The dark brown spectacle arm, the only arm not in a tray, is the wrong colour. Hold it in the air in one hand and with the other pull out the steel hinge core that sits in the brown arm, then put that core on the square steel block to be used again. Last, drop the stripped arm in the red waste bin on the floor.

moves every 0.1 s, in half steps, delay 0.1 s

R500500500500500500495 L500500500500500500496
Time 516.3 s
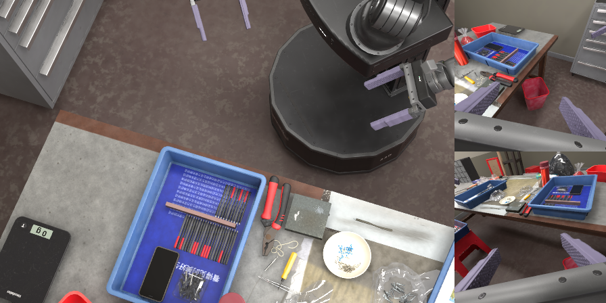C568 R463887481522548415403500475110e490792576 L550875419416553487497519598110e605795500

R504500492500498500500 L500506490500502497500
R512500479500496503485 L503516473501504494489
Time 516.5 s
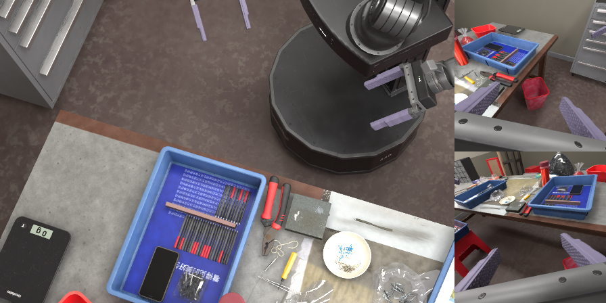C568 R463887480523548415403500474110e489792576 L550876418417554488498519598106e605795498

R520504462501494504500 L505528451503508491500
R527506447500490507475 L508540431504510488493
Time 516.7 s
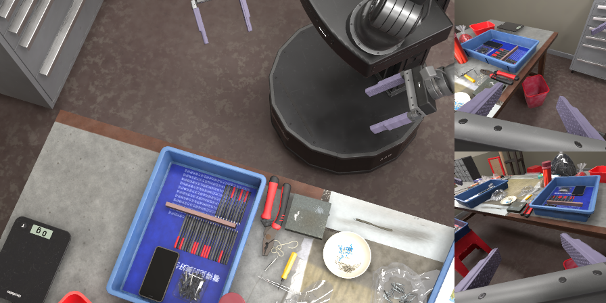C568 R465888476524549416404499472100e488793574 L551879413418557491502518598099e606793489

R530506438500488507500 L508546421504510485500
R531506437500488507483 L507548419504512485493
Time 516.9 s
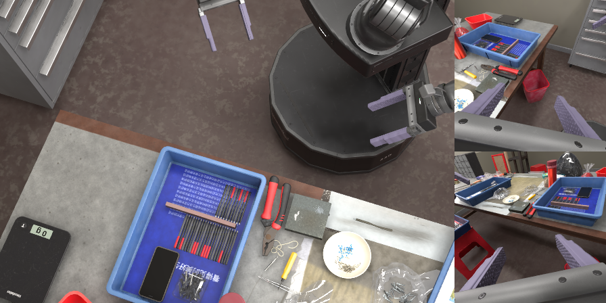C568 R468889469527549417406496467084e486794571 L552884405421561496507516599092e605790474

R531504439500488507500 L508550421504512485500
R534504440500488507489 L510552423504510485493
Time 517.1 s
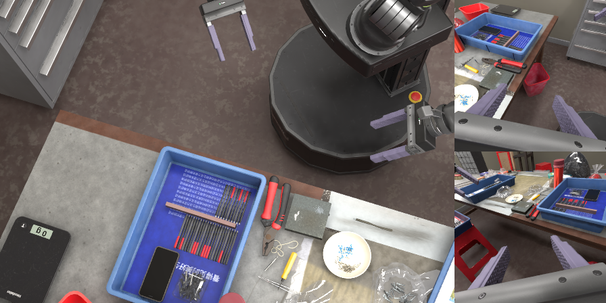C568 R472889462529550419407493463074e484795567 L553889396424565501513513598085e599789458

R530504445499490508500 L509546428503510483500
R523504452499492506500 L507538437501510484500
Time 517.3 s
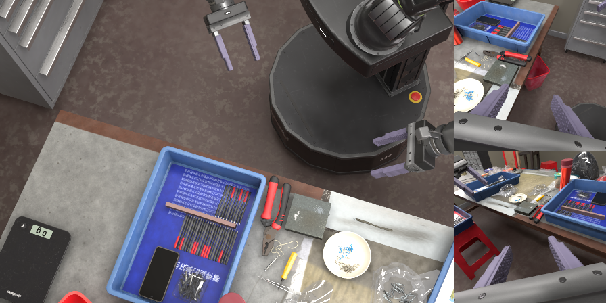C568 R475890456531551420409491459065e483796563 L554895387429570506518510598078e584790443

R522502458499492506489 L507536444501508487492e396538407
R527504455499490506500 L508544438504508488500e438550419
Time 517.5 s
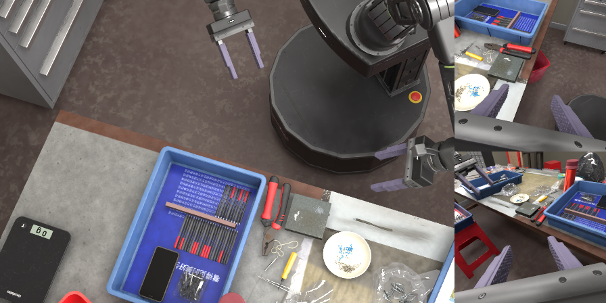C568 R478891450533552421411489456056e481797560 L554899381433573509522509597070e571794433

R531504447500490507488 L511552432504510488493e466560424
R534504440500490507500 L510558430504512485500e484564428
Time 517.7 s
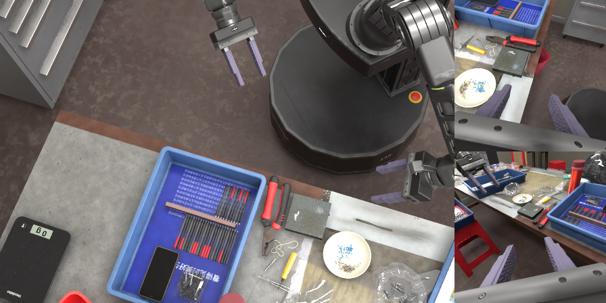C568 R481891444535553422413487452045e480798555 L555905373437576513527505596063e567801424

R532504441499490508495 L509556433504512485497e497562439
R524502454499490506500 L508546445501508487500e505550455
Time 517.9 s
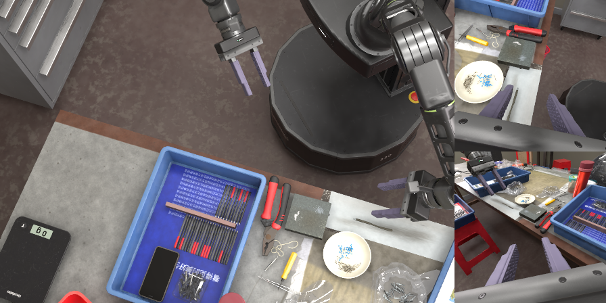C568 R484892437536554424416484449040e479800550 L556911365442580518532502595060e567809416

R517500471500494503500 L506532464499504491500e509534474
R509498489500498503500 L504514485499502496500e506516488
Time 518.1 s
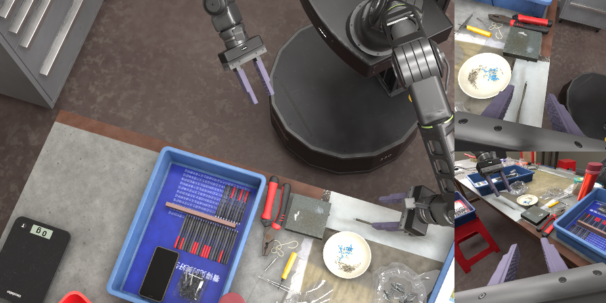C568 R486892433538554425417483446040e479801547 L557916361445581520534500594060e568813413

R503498498 L502502496
R501498502
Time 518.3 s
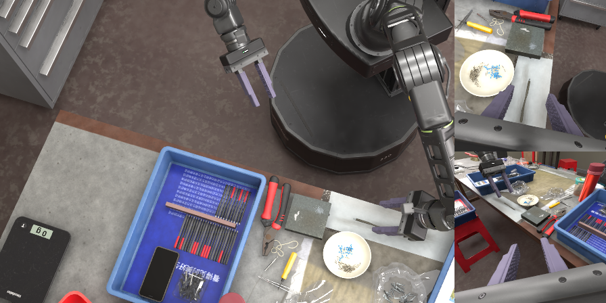C568 R487892433537554425418483446040e480801546 L557916360446582520534500594060e568814412

hold
hold
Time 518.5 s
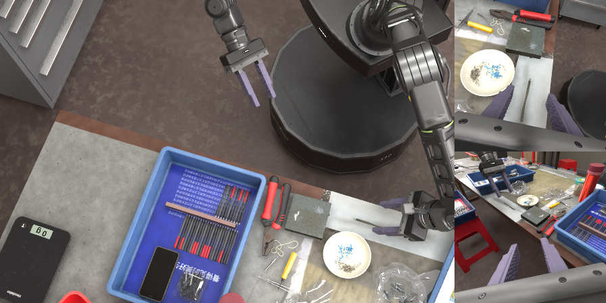C568 R487892433537554425417483446040e480801546 L557916360446582520534500594060e568814412

hold
L502496503
R501496504 L501494504
hold
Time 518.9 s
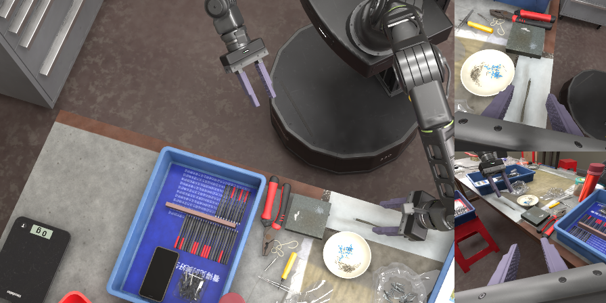C568 R487892433537554425417483446040e480801546 L557916360446582519534500594060e568813413

R501498504
hold
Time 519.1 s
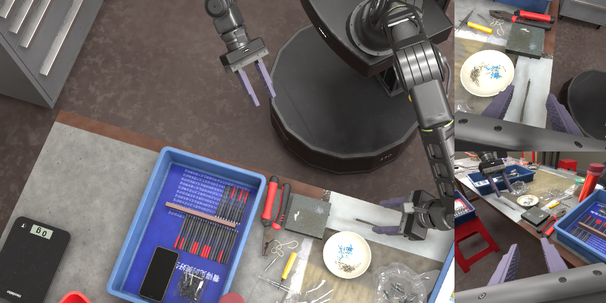C568 R487892433537554425417483446040e480800547 L557916360446582519534500594060e568813413

hold
L493508505499500498493e504500499
L486520508499500498481e509502499
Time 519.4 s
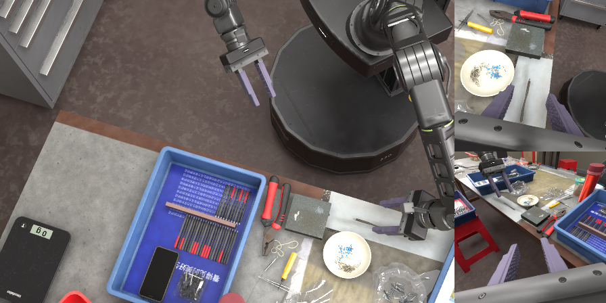C568 R487892433537554425417483446040e480800547 L557916360446582519534500594060e568813413

L480528507500500500500
L479536508500500500472
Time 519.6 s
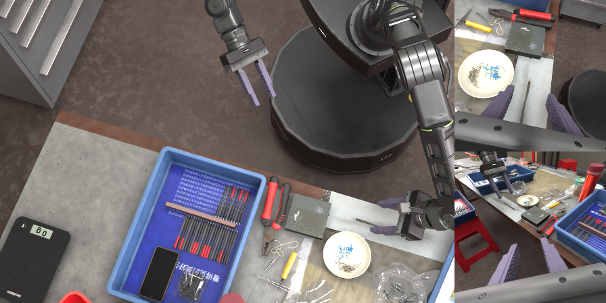C568 R487892433537554425417483446040e480801547 L555919361446582519534500594053e569814412

L479542508
L482542505500500500485
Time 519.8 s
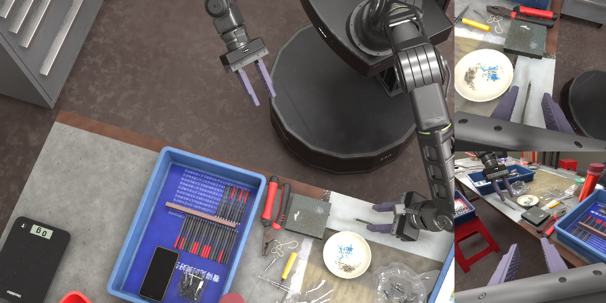C568 R487892433537554425417483446040e480801547 L552924361446582520534500594035e568816411

L489534505
L495524503498502501496
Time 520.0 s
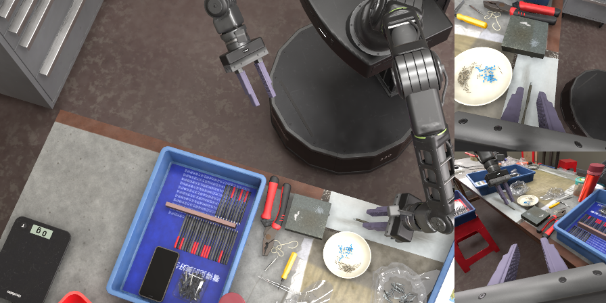C568 R487892433537554425417483446040e480801547 L550928362446582520534499594024e567818409

L500516503
L501510502
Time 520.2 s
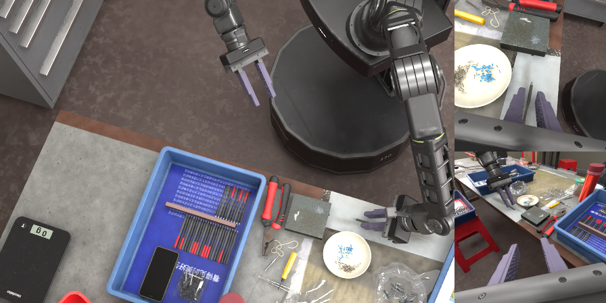C568 R487892433537554425417483446040e480801547 L550931362446582520535500594020e567819409

hold
hold
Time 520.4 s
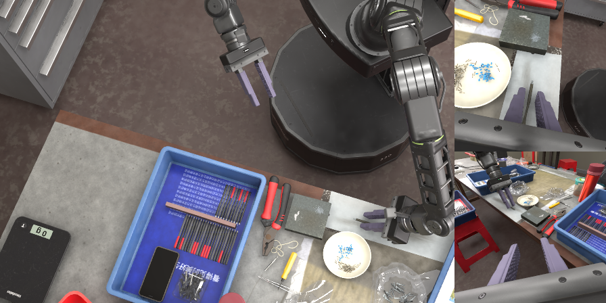C568 R487892433537554425417483446040e480801547 L550932362446582520535500594020e567820408

L501498502500498500480
hold
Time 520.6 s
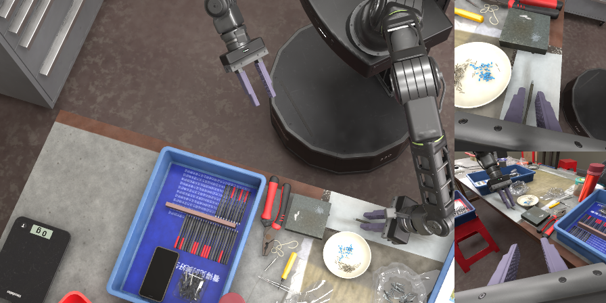C568 R487892433537554425417483446040e480801547 L550932362446582520535500594016e567820408

hold
hold
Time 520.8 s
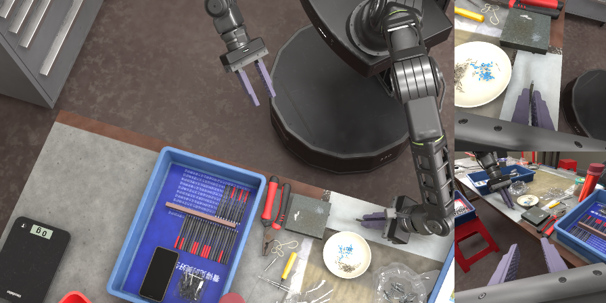C568 R487892433537554425417483446040e480801547 L550932362446582520534500594005e567820408

hold
hold
R510502483500496503497 L500482503
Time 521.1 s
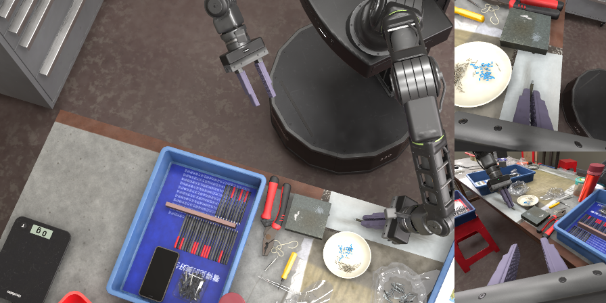C568 R487892433537554425417483446040e480801547 L550932362446582520534500594005e567820408

R521506461499492506494 L499462506498502501500
R533508438500488507500 L491448509494508509500
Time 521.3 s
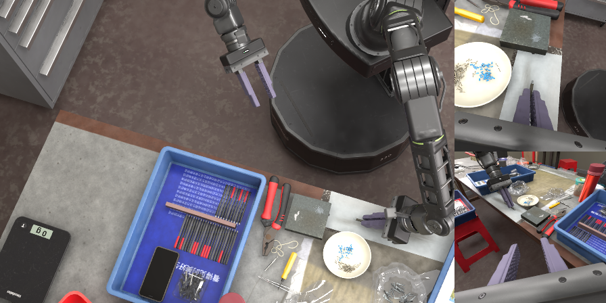C568 R488893430538555426419481444040e480802543 L550929362446582519534501594005e567817410

R539510424500486510489 L483442514491514518500
R546514419500484510500 L479442519490514521500
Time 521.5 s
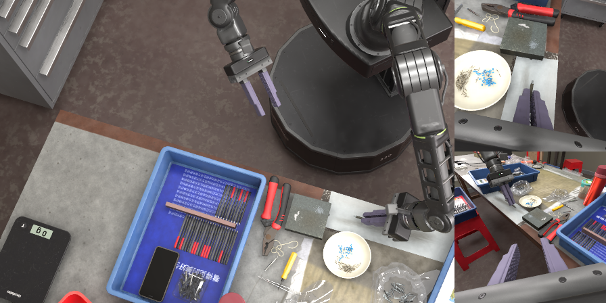C568 R492894422541556428423479440036e481805535 L548924363443580519538505592005e569814412

R550514419500484510494 L473446524489514522500
R554514421500484510500 L466450528488516521500
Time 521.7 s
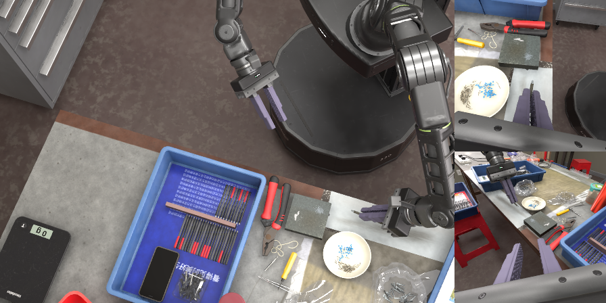C568 R497896413543558431428477435026e483809526 L546918365438576519542512590005e571810415

R557514424498484511496 L462456534488516521500
R559516427498484511500 L459462539489516522500
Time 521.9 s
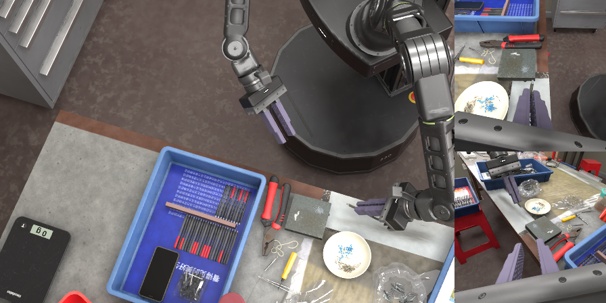C568 R503898404546560434433474430022e487813518 L542913368433572519546520586005e572807418

R562518428498486511497 L460466537490514521500
R567518431498486511500 L469476529491512516500
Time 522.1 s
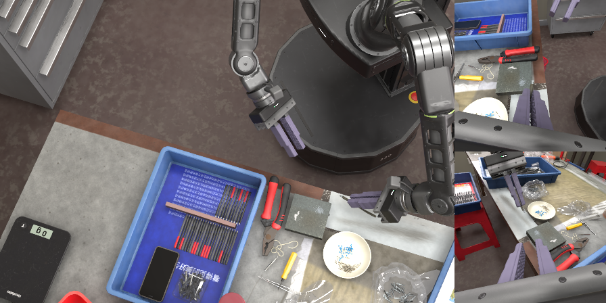C568 R510900396547561437439471426018e492817510 L537909372428567520549528583005e573805420

R569516438500486510500 L480486521495508511500
R556512454499488508500 L489492512
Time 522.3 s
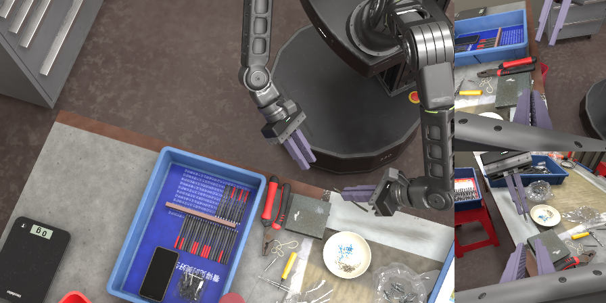C568 R518902388548563439444469423018e498822503 L534907375426564521551533580005e573804420

R535508473499492506500
R518502490
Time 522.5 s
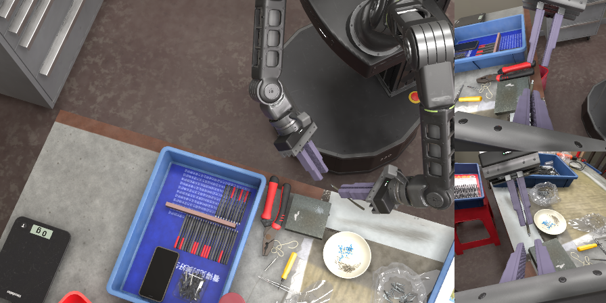C568 R523904383549565442449467421018e501826500 L533906375425563522551533579005e573804421

R507500500498500501500
hold
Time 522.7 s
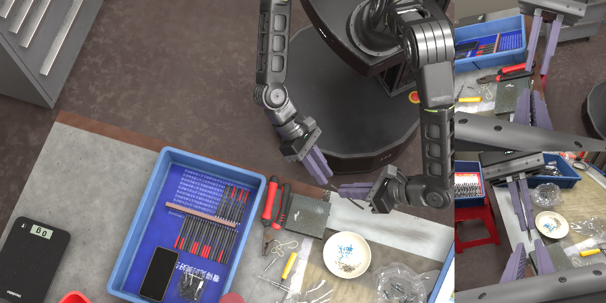C568 R524904382549565442449467420018e501826499 L533906375425563522551533579005e573804421

hold
R509500491500500500497
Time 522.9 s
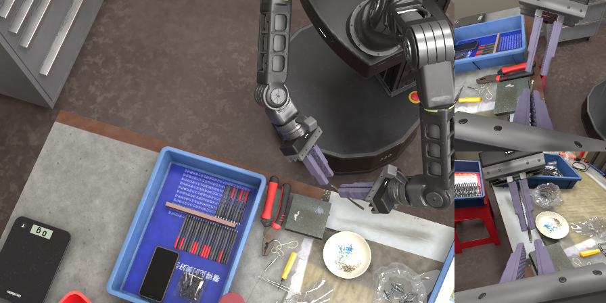C568 R524904382549565442449467420018e501826500 L533906375425563522551533579005e573804421

R517502486500500500496
R518504487
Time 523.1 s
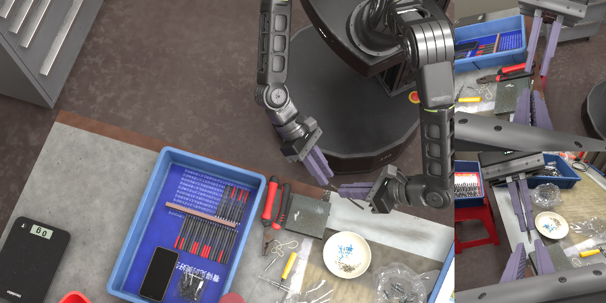C568 R526904381549565442449467420018e503828498 L533906375425563522551533580005e573804421

R513502491
R507500495
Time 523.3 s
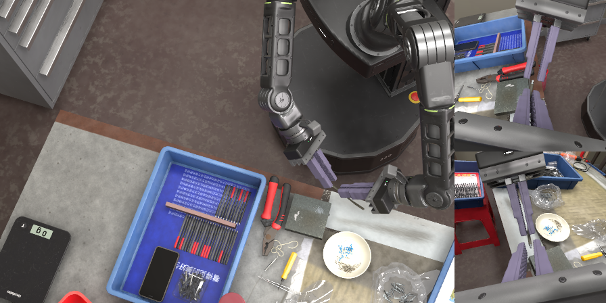C568 R527905379549565442450467420014e504829497 L533906375425563522551533580005e573804421

hold
hold
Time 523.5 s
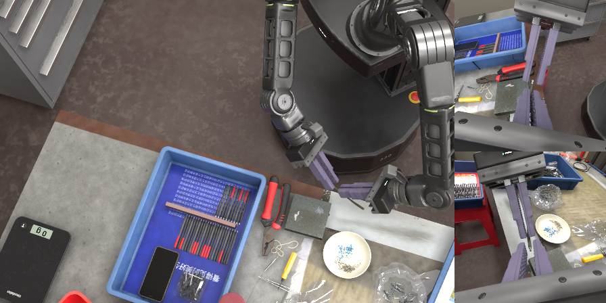C568 R528905379549565442449467420014e504829497 L533906375425563522551533580005e573804421

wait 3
R501498504500500500486
hold
hold
R501498502
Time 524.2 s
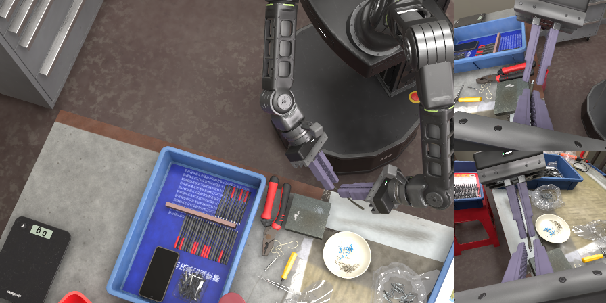C568 R528905379549565442449467420014e504829497 L533906375425563522551533580005e573804421

hold
hold
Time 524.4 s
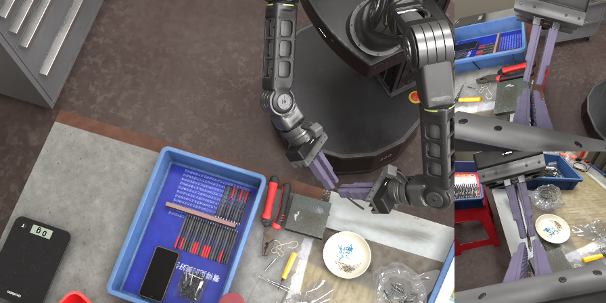C568 R528905379549565442449467420003e504829497 L533906375425563522551533580005e573804421

hold
hold
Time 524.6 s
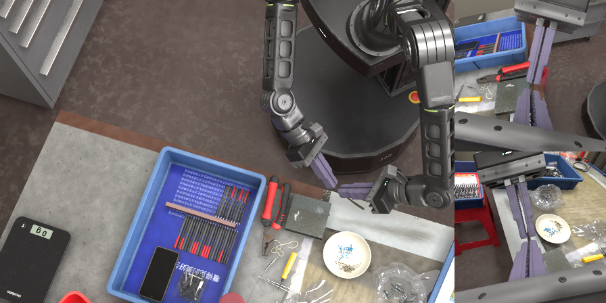C568 R528905379549565442449467420002e504829497 L533906375425563522551533580005e573804421

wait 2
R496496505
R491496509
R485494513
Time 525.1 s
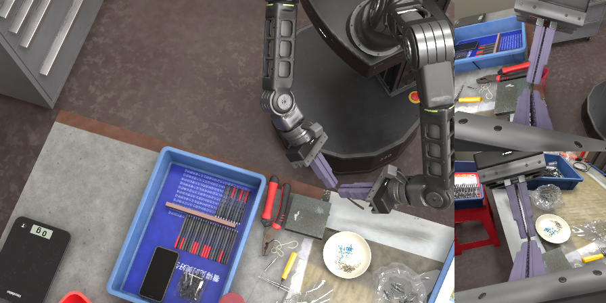C568 R527905379549565442449467420002e503829497 L533906376425562522551533580005e573804421

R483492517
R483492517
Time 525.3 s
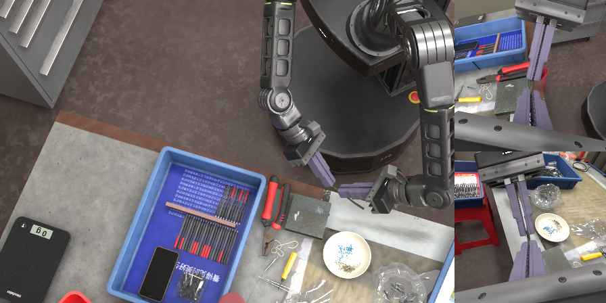C568 R525904381549565442449467420002e502827499 L533906375425563522551533580005e573804421

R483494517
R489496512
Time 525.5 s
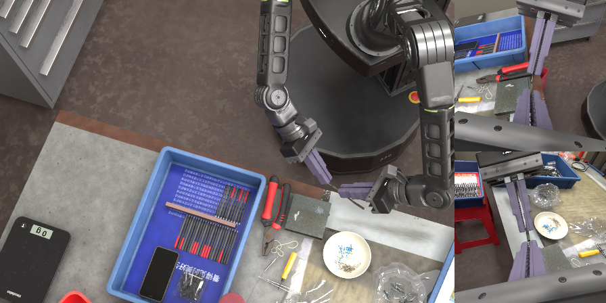C568 R523904382549565442449467420003e501826500 L533906375425563522551533580005e573804421

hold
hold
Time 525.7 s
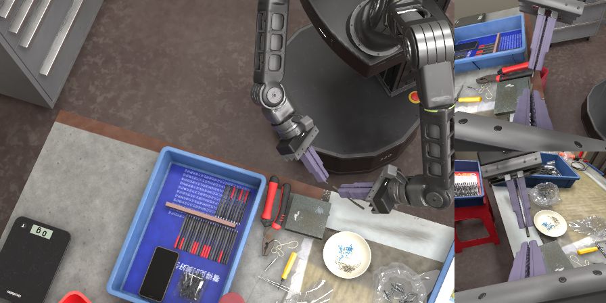C568 R522904383549565442449467420003e500826500 L533906375425563522551533580005e573804421

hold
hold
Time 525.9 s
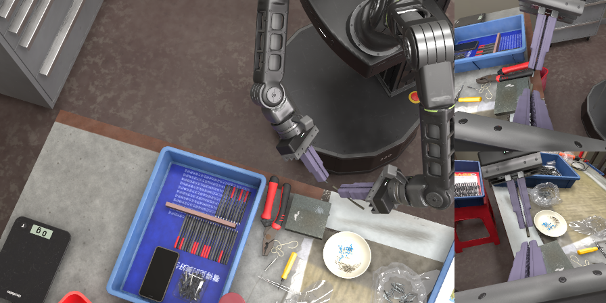C568 R522904383549565442449467420003e500826500 L533906375425563522551533580005e573804421

R495500493500508497500
R491502484504516495500
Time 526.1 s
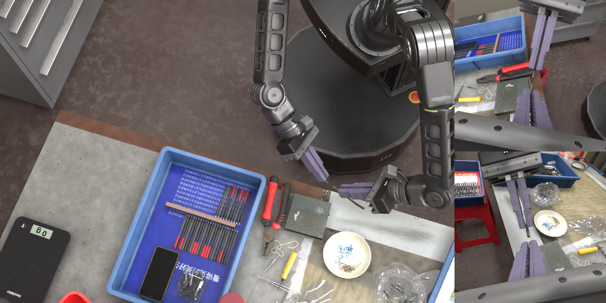C568 R522904383549565441449467421002e500826500 L533906375425563522551533580005e573804421

R490506478505524494500
R486508473507530493500
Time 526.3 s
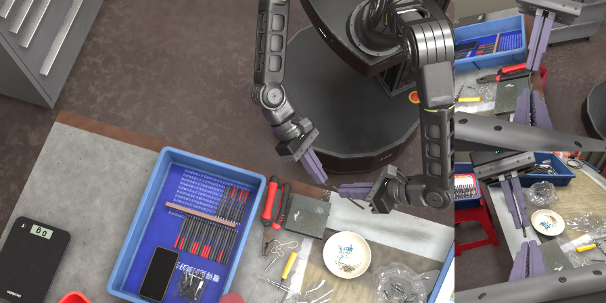C568 R521904380546565439442470424002e502827499 L533906375425563522551533580005e573804421

R486512473507530493500
R486516476507530493500
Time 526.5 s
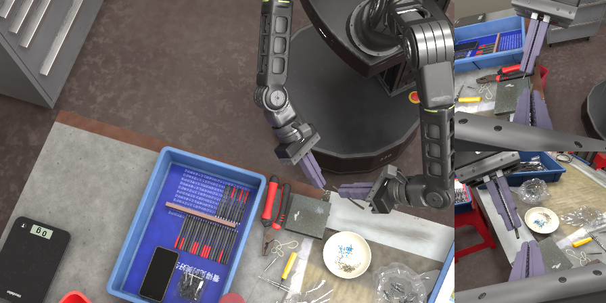C568 R519905377541565436433474430002e504828497 L533906375425563522551533580005e573804421

R487520478506532491500
R488522479506532491500
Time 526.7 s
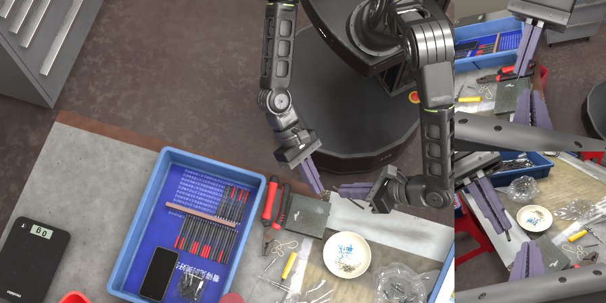C568 R518908374536566434424479438002e506829496 L533906375425563522551533580005e573804421

R489524481507530493500
R490524482507530493500
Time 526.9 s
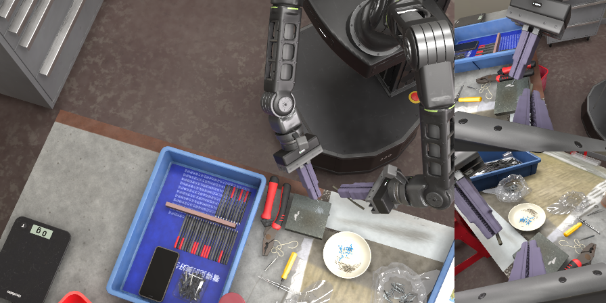C568 R516911372530567432417483447002e509831494 L533906375425563522551533580005e573804421

R490526485507532493500
R490530490507532493500
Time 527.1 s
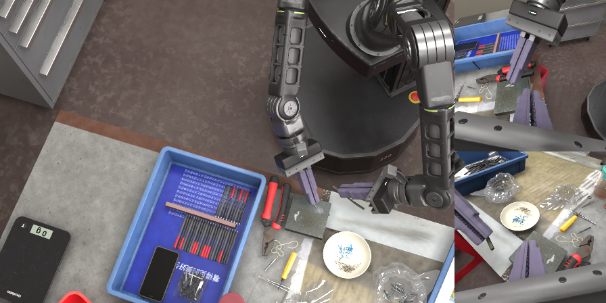C568 R515914369524568431411487457002e513833493 L533906375425563522551533580005e573804421

R491530491507530493500
R492530496507530493500
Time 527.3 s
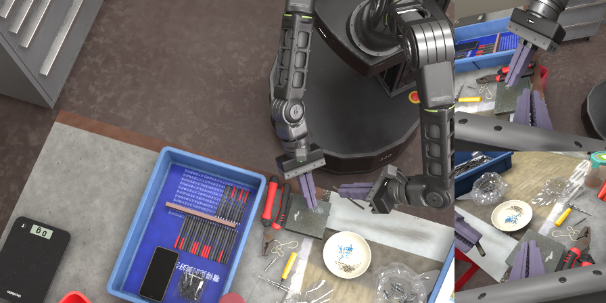C568 R514917368518569430406492467002e517836491 L533906375425563522551533580005e573804421

R493532497507532493500
R496530498507530493500
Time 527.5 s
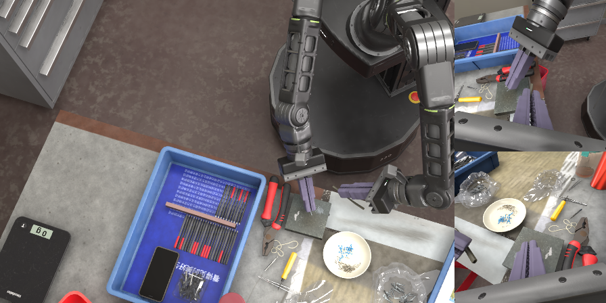C568 R513921367512571431402495478002e521838490 L533906375425563522551533580005e573804421

R498520501505522494500
R500512503502514496500
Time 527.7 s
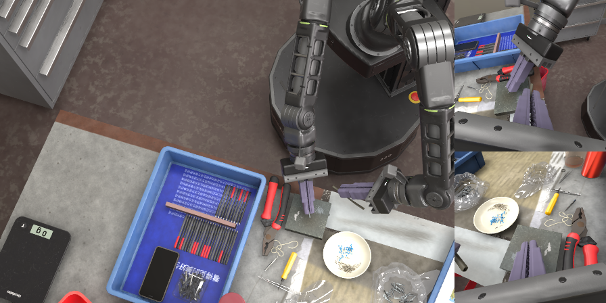C568 R513925367507573432401499489002e524840489 L533906375425563522551533580005e573804421

R500510503
R501508502500502500500
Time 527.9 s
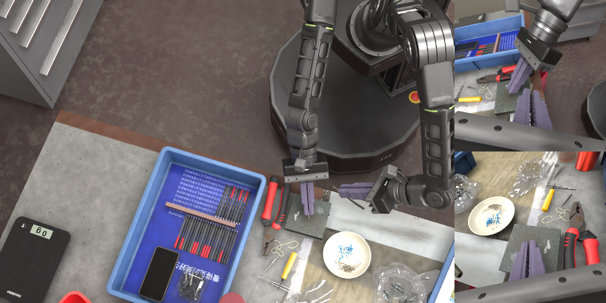C568 R512926367505573432400500493002e525841489 L533906375425563522551533580005e573804421

R500504503
hold
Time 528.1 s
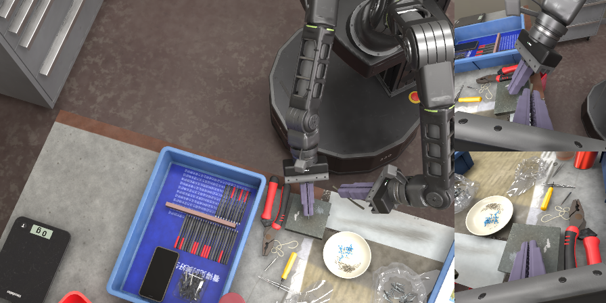C568 R512927367504573432400500494002e525842489 L533906375425563522551533580005e573804421

hold
R501500504500500500518
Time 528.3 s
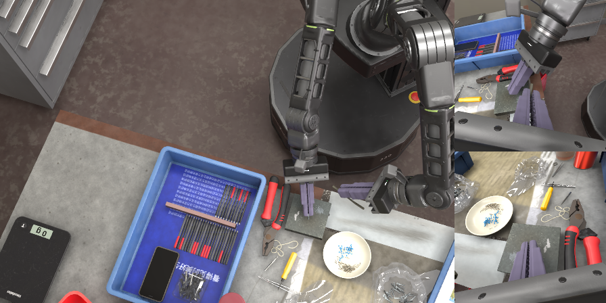C568 R512927367504573432400500493002e525842489 L533906375425563522551533580005e573804421

hold
hold
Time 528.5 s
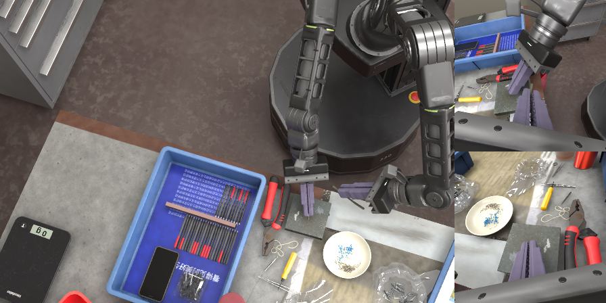C568 R512927367504573432400500494002e525842489 L533906375425563522551533580005e573804421

hold
hold
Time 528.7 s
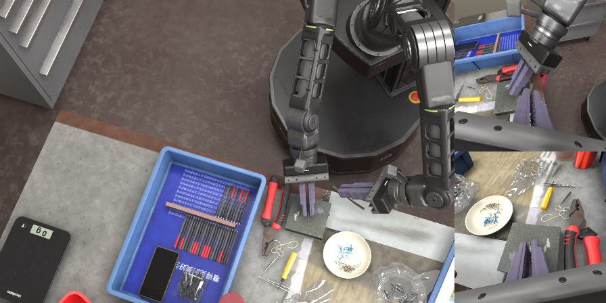C568 R512927367504573432400500494017e525842489 L533906375425563522551533580005e573804421

hold
hold
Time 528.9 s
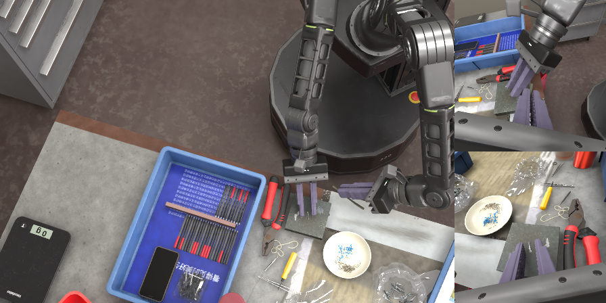C568 R512927367504573432400500494020e525842489 L533906375425563522551533580005e573804421

hold
R501478512
R498456526
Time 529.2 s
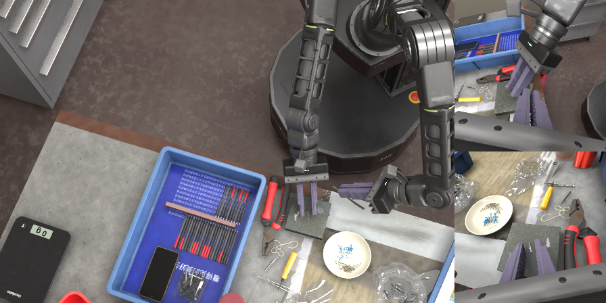C568 R512927367504573432400500493020e525840490 L533906375425563522551533580005e573804421

R494432543500502500500
R491424560503502500500 L499498506
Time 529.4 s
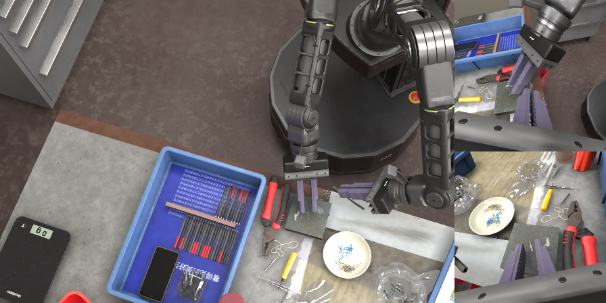C568 R512921370504573432400500494020e525830493 L533906375425563522551533580005e573804421

R483426573503504500500 L487498519501496502500
R474434582503506500503 L469498539502492503500
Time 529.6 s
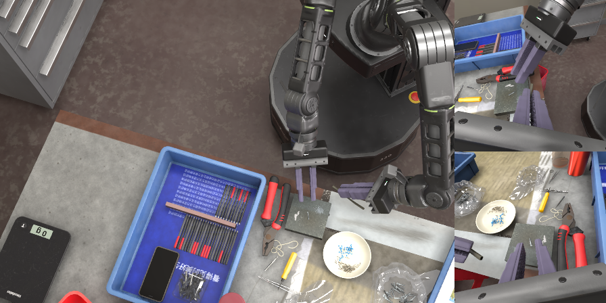C568 R511912377504573432400500495020e525819498 L533906376425562522550533580005e573803421

R463446587504506499500 L452500560502490503500
R454456588504508499509 L438504575503486505500
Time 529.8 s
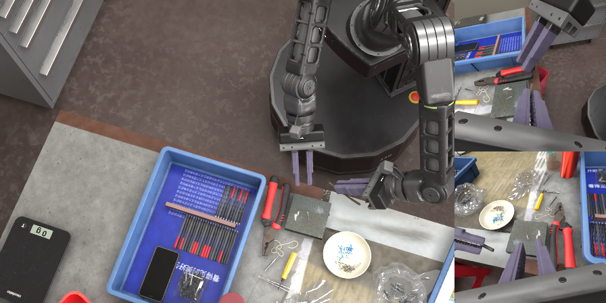C568 R508906386502574433400500497020e523810505 L528906381423561520547533582005e573800425

R446466587504508499500 L431508580506484505500
R440472586503506500512 L430512578506486505500
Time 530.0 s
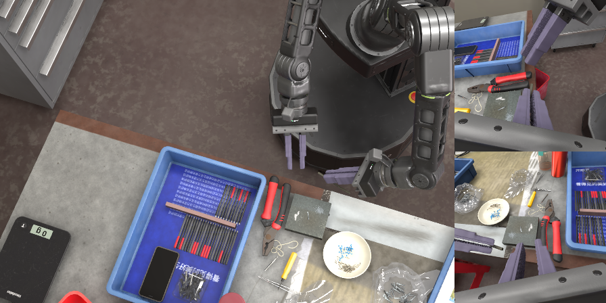C568 R503901396500575433400500500027e520803512 L520907390421559516541532585005e574797429

R433478583503506500500 L427518573505486507500
R430482581504508499506 L423522571505484507500
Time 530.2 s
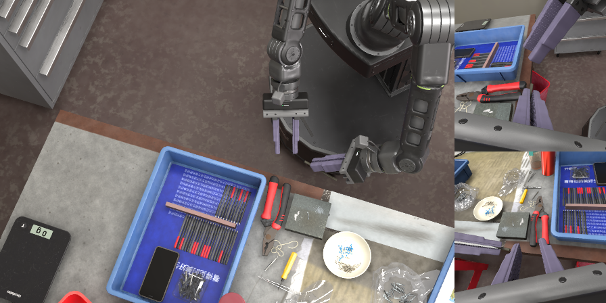C568 R496898405499575434400500502034e515798519 L512909398419557513536531588005e574796430

R424486577504508499500 L422528567506484505500
R421490575504508499506 L422534559506484505500
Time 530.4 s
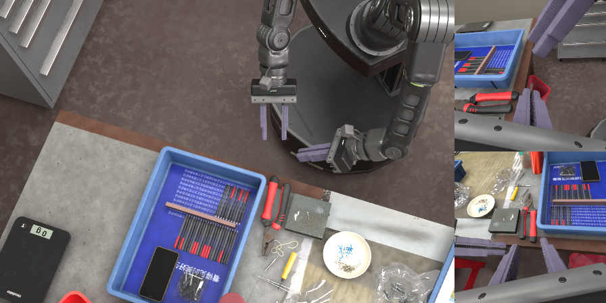C568 R488897414497576435400500505040e512795524 L504912406417555509530530591005e571797429

R418492572504506499500 L418540550506484505500
R417492570503506500506 L417544546505484507500
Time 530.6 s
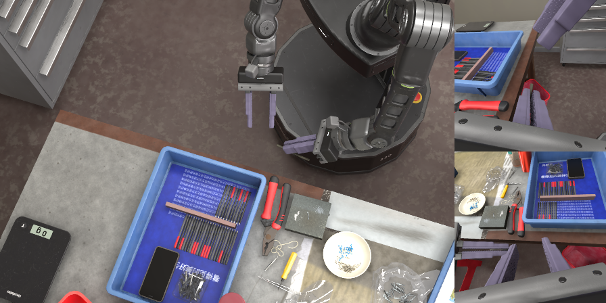C568 R479896421495577436400500508046e508793529 L495916412415553506524528593005e566800425

R415494567503506500500e477492530 L419548544505486507500
R415496564503508500505 L421548548505486507500
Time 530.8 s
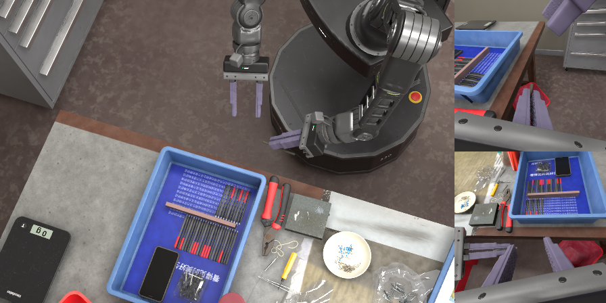C568 R470895429494577437401500510052e505792533 L485922417414551502518526595005e559806420

R415498559503508500500 L423546551505484507500
R415498557503506500503 L427548556505482507500
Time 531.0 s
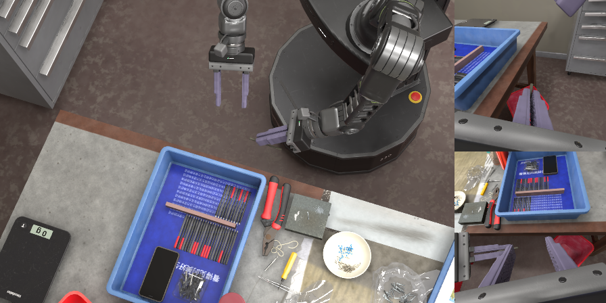C568 R460895436492578438401500513057e502792536 L477927422413549499513524596005e550813416

R434498546503504500500 L427550553505482507500
R457498530502504499500 L424554545505484507500
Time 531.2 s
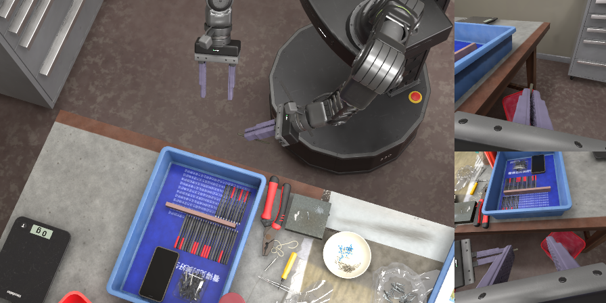C568 R451895441490578439401500515060e500792538 L469933429412548495506522597005e540822414

R480498514 L422558535505484507500
L422564528505482507500
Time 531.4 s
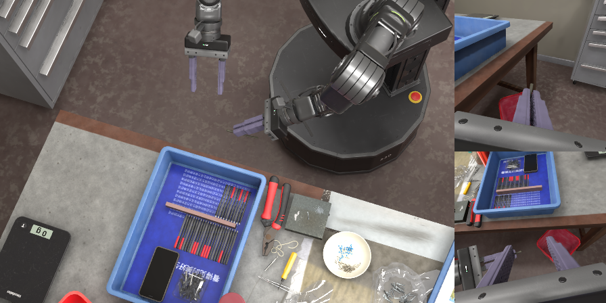C568 R447895444490579439401500516060e499792538 L460940433412546490500520598005e531832414

R501498502 L422566520507482507500
L423568512507484507500
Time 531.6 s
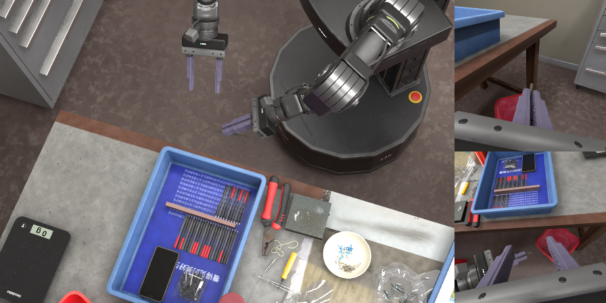C568 R447895444490579439401500516060e499792538 L452947436412544486493518598005e523842415

L423570505505484507500
Re499500498 L422572500505484507500e478606510
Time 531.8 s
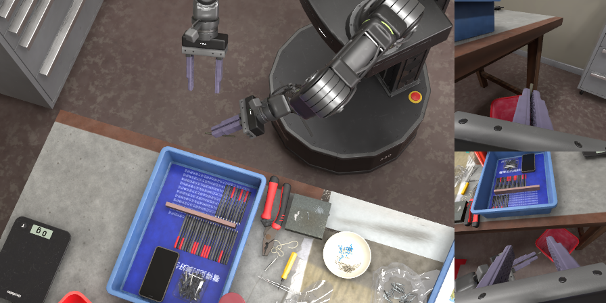C568 R447895444490579439401500516060e499792538 L443955437411543482487515598005e518853418

L422570493505484507500e502614499
L425570484505484507500e506612508
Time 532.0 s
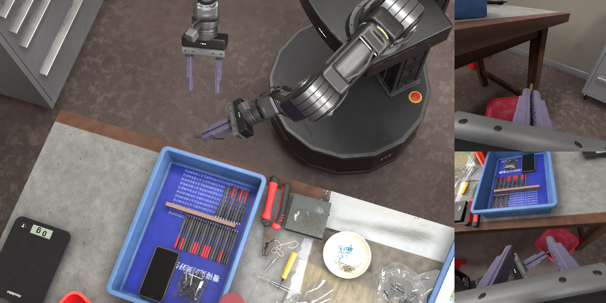C568 R447895444490579439401500516060e499792538 L434964437412541477480512597005e517866418

L427570475505484507500e497602527
L428570467507484507500e500598534
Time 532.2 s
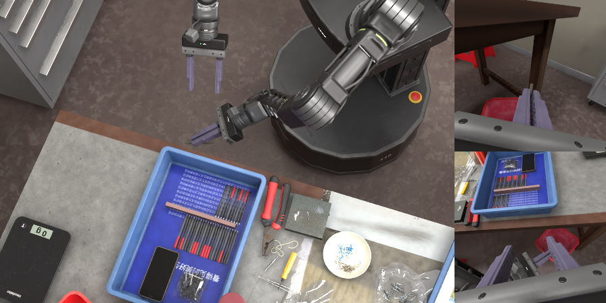C568 R447894444490579439401500516060e499792538 L426972436413540472474510596005e517877421

L429566457507486507500e514604534
L432560445505486507500e514598544
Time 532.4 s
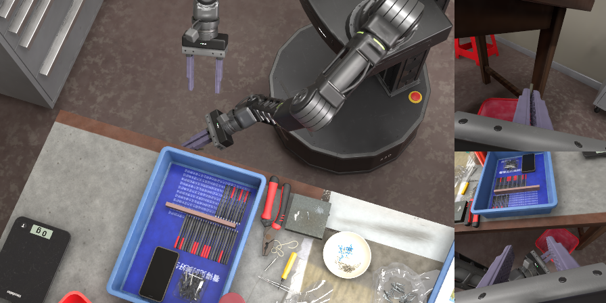C568 R447895444490579439401500516060e499792538 L418980432413539469468506595005e518889425

L440550427505484507500e500578559
L448538419505484507500
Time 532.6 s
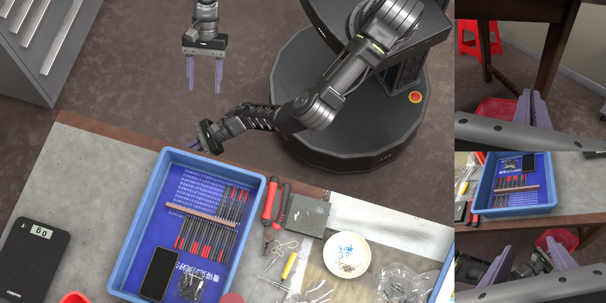C568 R447895444490579439401500516060e499792538 L410987426414537465463504593005e518898431

L464520430503488505500
L481504448501492502500
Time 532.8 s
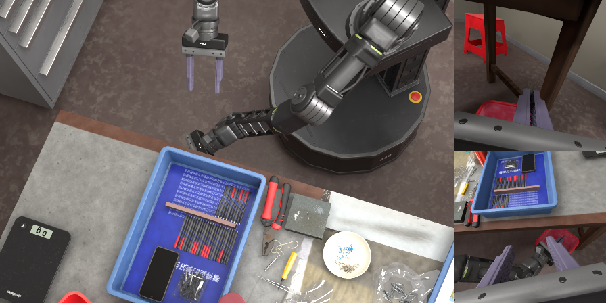C568 R447895444490579439401500516060e499792538 L405991418416536461458501591005e517902438

L493496469
hold
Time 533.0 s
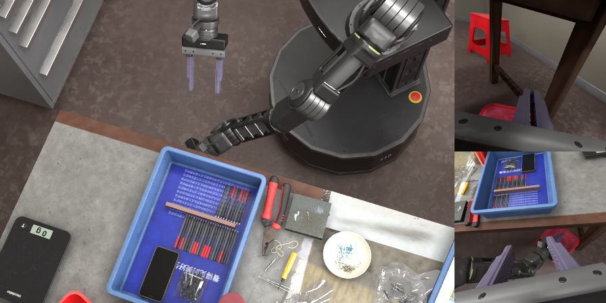C568 R447895444490579439401500516060e499792538 L403991413416536459456500590005e517903439

hold
hold
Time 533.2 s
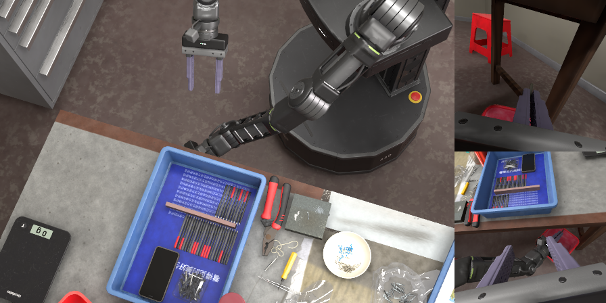C568 R447895444490579439401500516060e499792538 L403991412416536459456500590005e517903439

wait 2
R503498500 L499498498
hold
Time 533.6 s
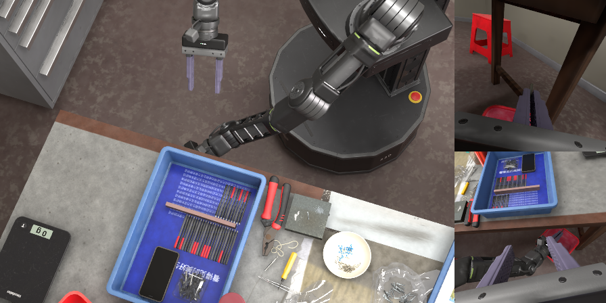C568 R447895444490579439401500516060e499792538 L403991412416536459456500590005e516903439

hold
hold
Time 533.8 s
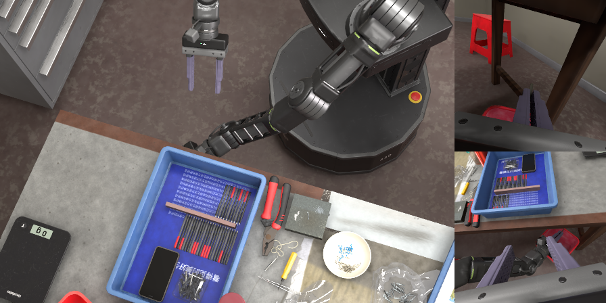C568 R447895444490579439401500516060e499792538 L403991412416536459456500590005e516903439

L501496502501500502520
hold
hold
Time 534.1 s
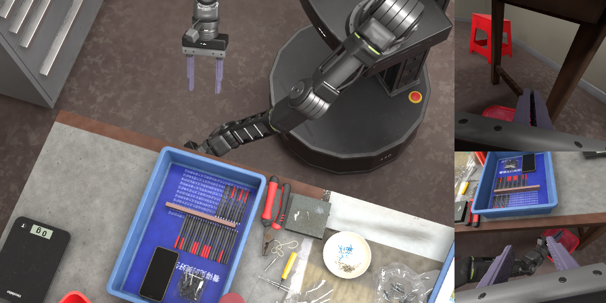C568 R447895444490579439401500516060e499792538 L403991412416536459456500590007e517903439

hold
hold
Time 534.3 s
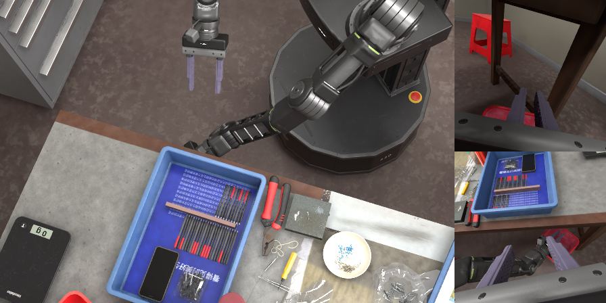C568 R447895444490579439401500516060e499792538 L403991412416536459456500590024e517903439

hold
L504496509500500500508
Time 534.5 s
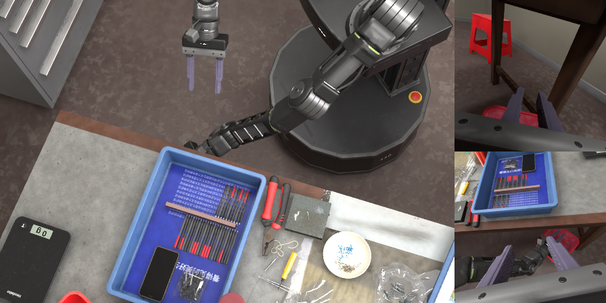C568 R447895444490579439401500516060e499792538 L403991412416536459456500590025e517903439

L511488529
L521478551498498501516
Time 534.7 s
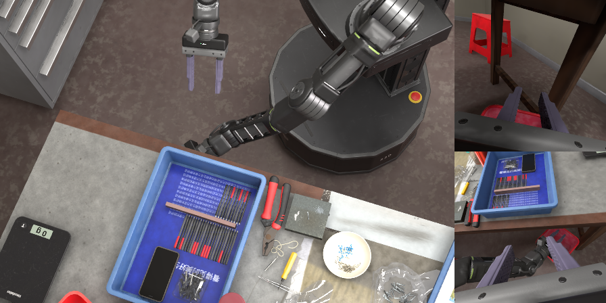C568 R447895444490579439401500516060e499792538 L404990415416536459456500590033e517902437

L529472573
L531468586500500500522
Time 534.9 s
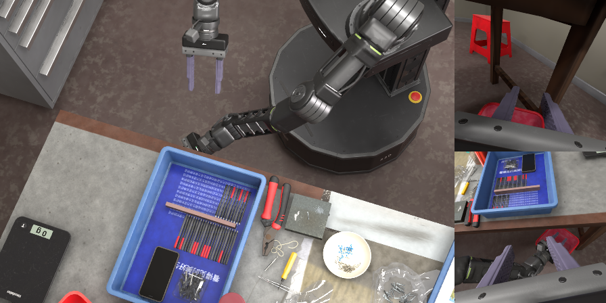C568 R447895444490579439401500516060e499792538 L407987423416536458455500589049e517899434

L532466588
L525472575500500500513e504496492
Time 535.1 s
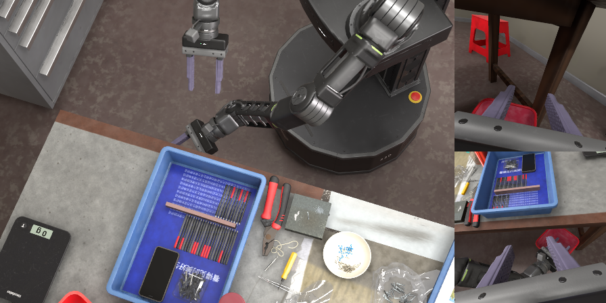C568 R447895444490579439401500516060e499792538 L410983432417536458455500589063e517897432

L519480555e506506498
L510488532e504506499
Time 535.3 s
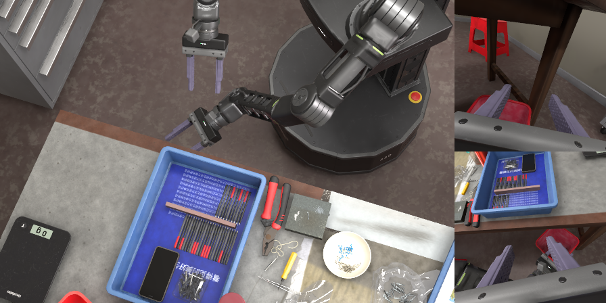C568 R447895444490579439401500516060e499792538 L413981439417536458455500589070e518897431

L505494514
hold
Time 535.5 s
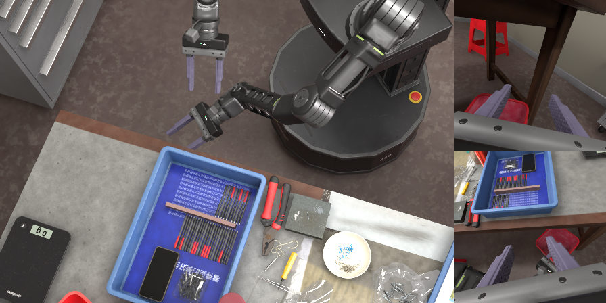C568 R447895444490579439401500516060e499792538 L413981440417536458455500589070e518898431

hold
hold
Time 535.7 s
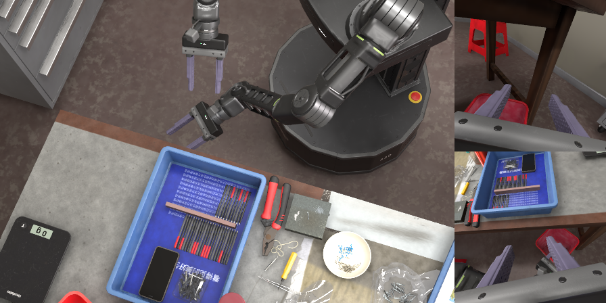C568 R447895444490579439401500516060e499792538 L413981440417536458455500589070e518898431

hold
hold
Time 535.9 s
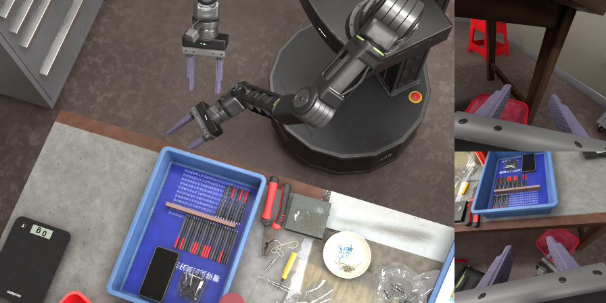C568 R447895444490579439401500516060e499792538 L413981440416536458455500589070e518898431

L501500502
hold
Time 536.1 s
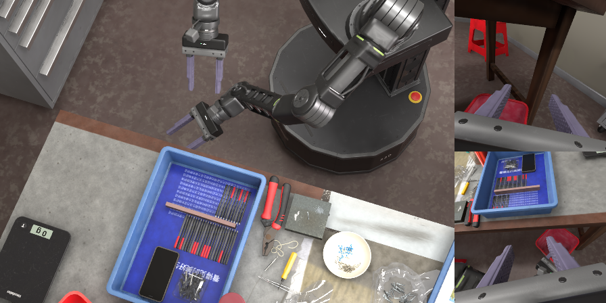C568 R447895444490579439401500516060e499792538 L413981440417536458455500589070e518898431

L501500502
hold
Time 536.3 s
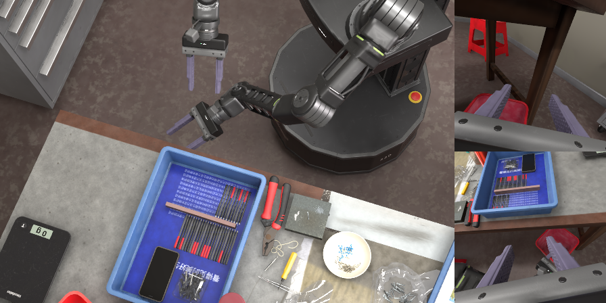C568 R447895444490579439401500516060e499792538 L413981440416536458455500589070e518898431

hold
hold
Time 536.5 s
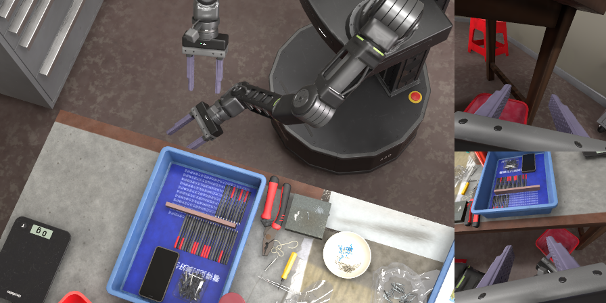C568 R447895444490579439401500516060e499792538 L413981440416536458455500589070e518898431

hold
hold
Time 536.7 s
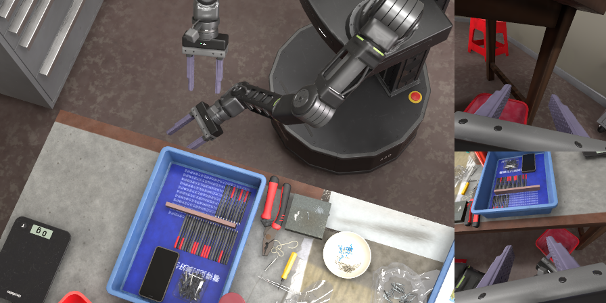C568 R447895444490579439401500516060e499792538 L413981440416536458455500589070e518898431

hold
hold
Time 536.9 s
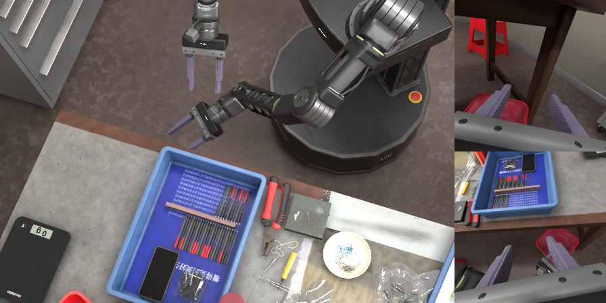C568 R447895444490579439401500516060e499792538 L413981440416536458455500589070e518898431

done
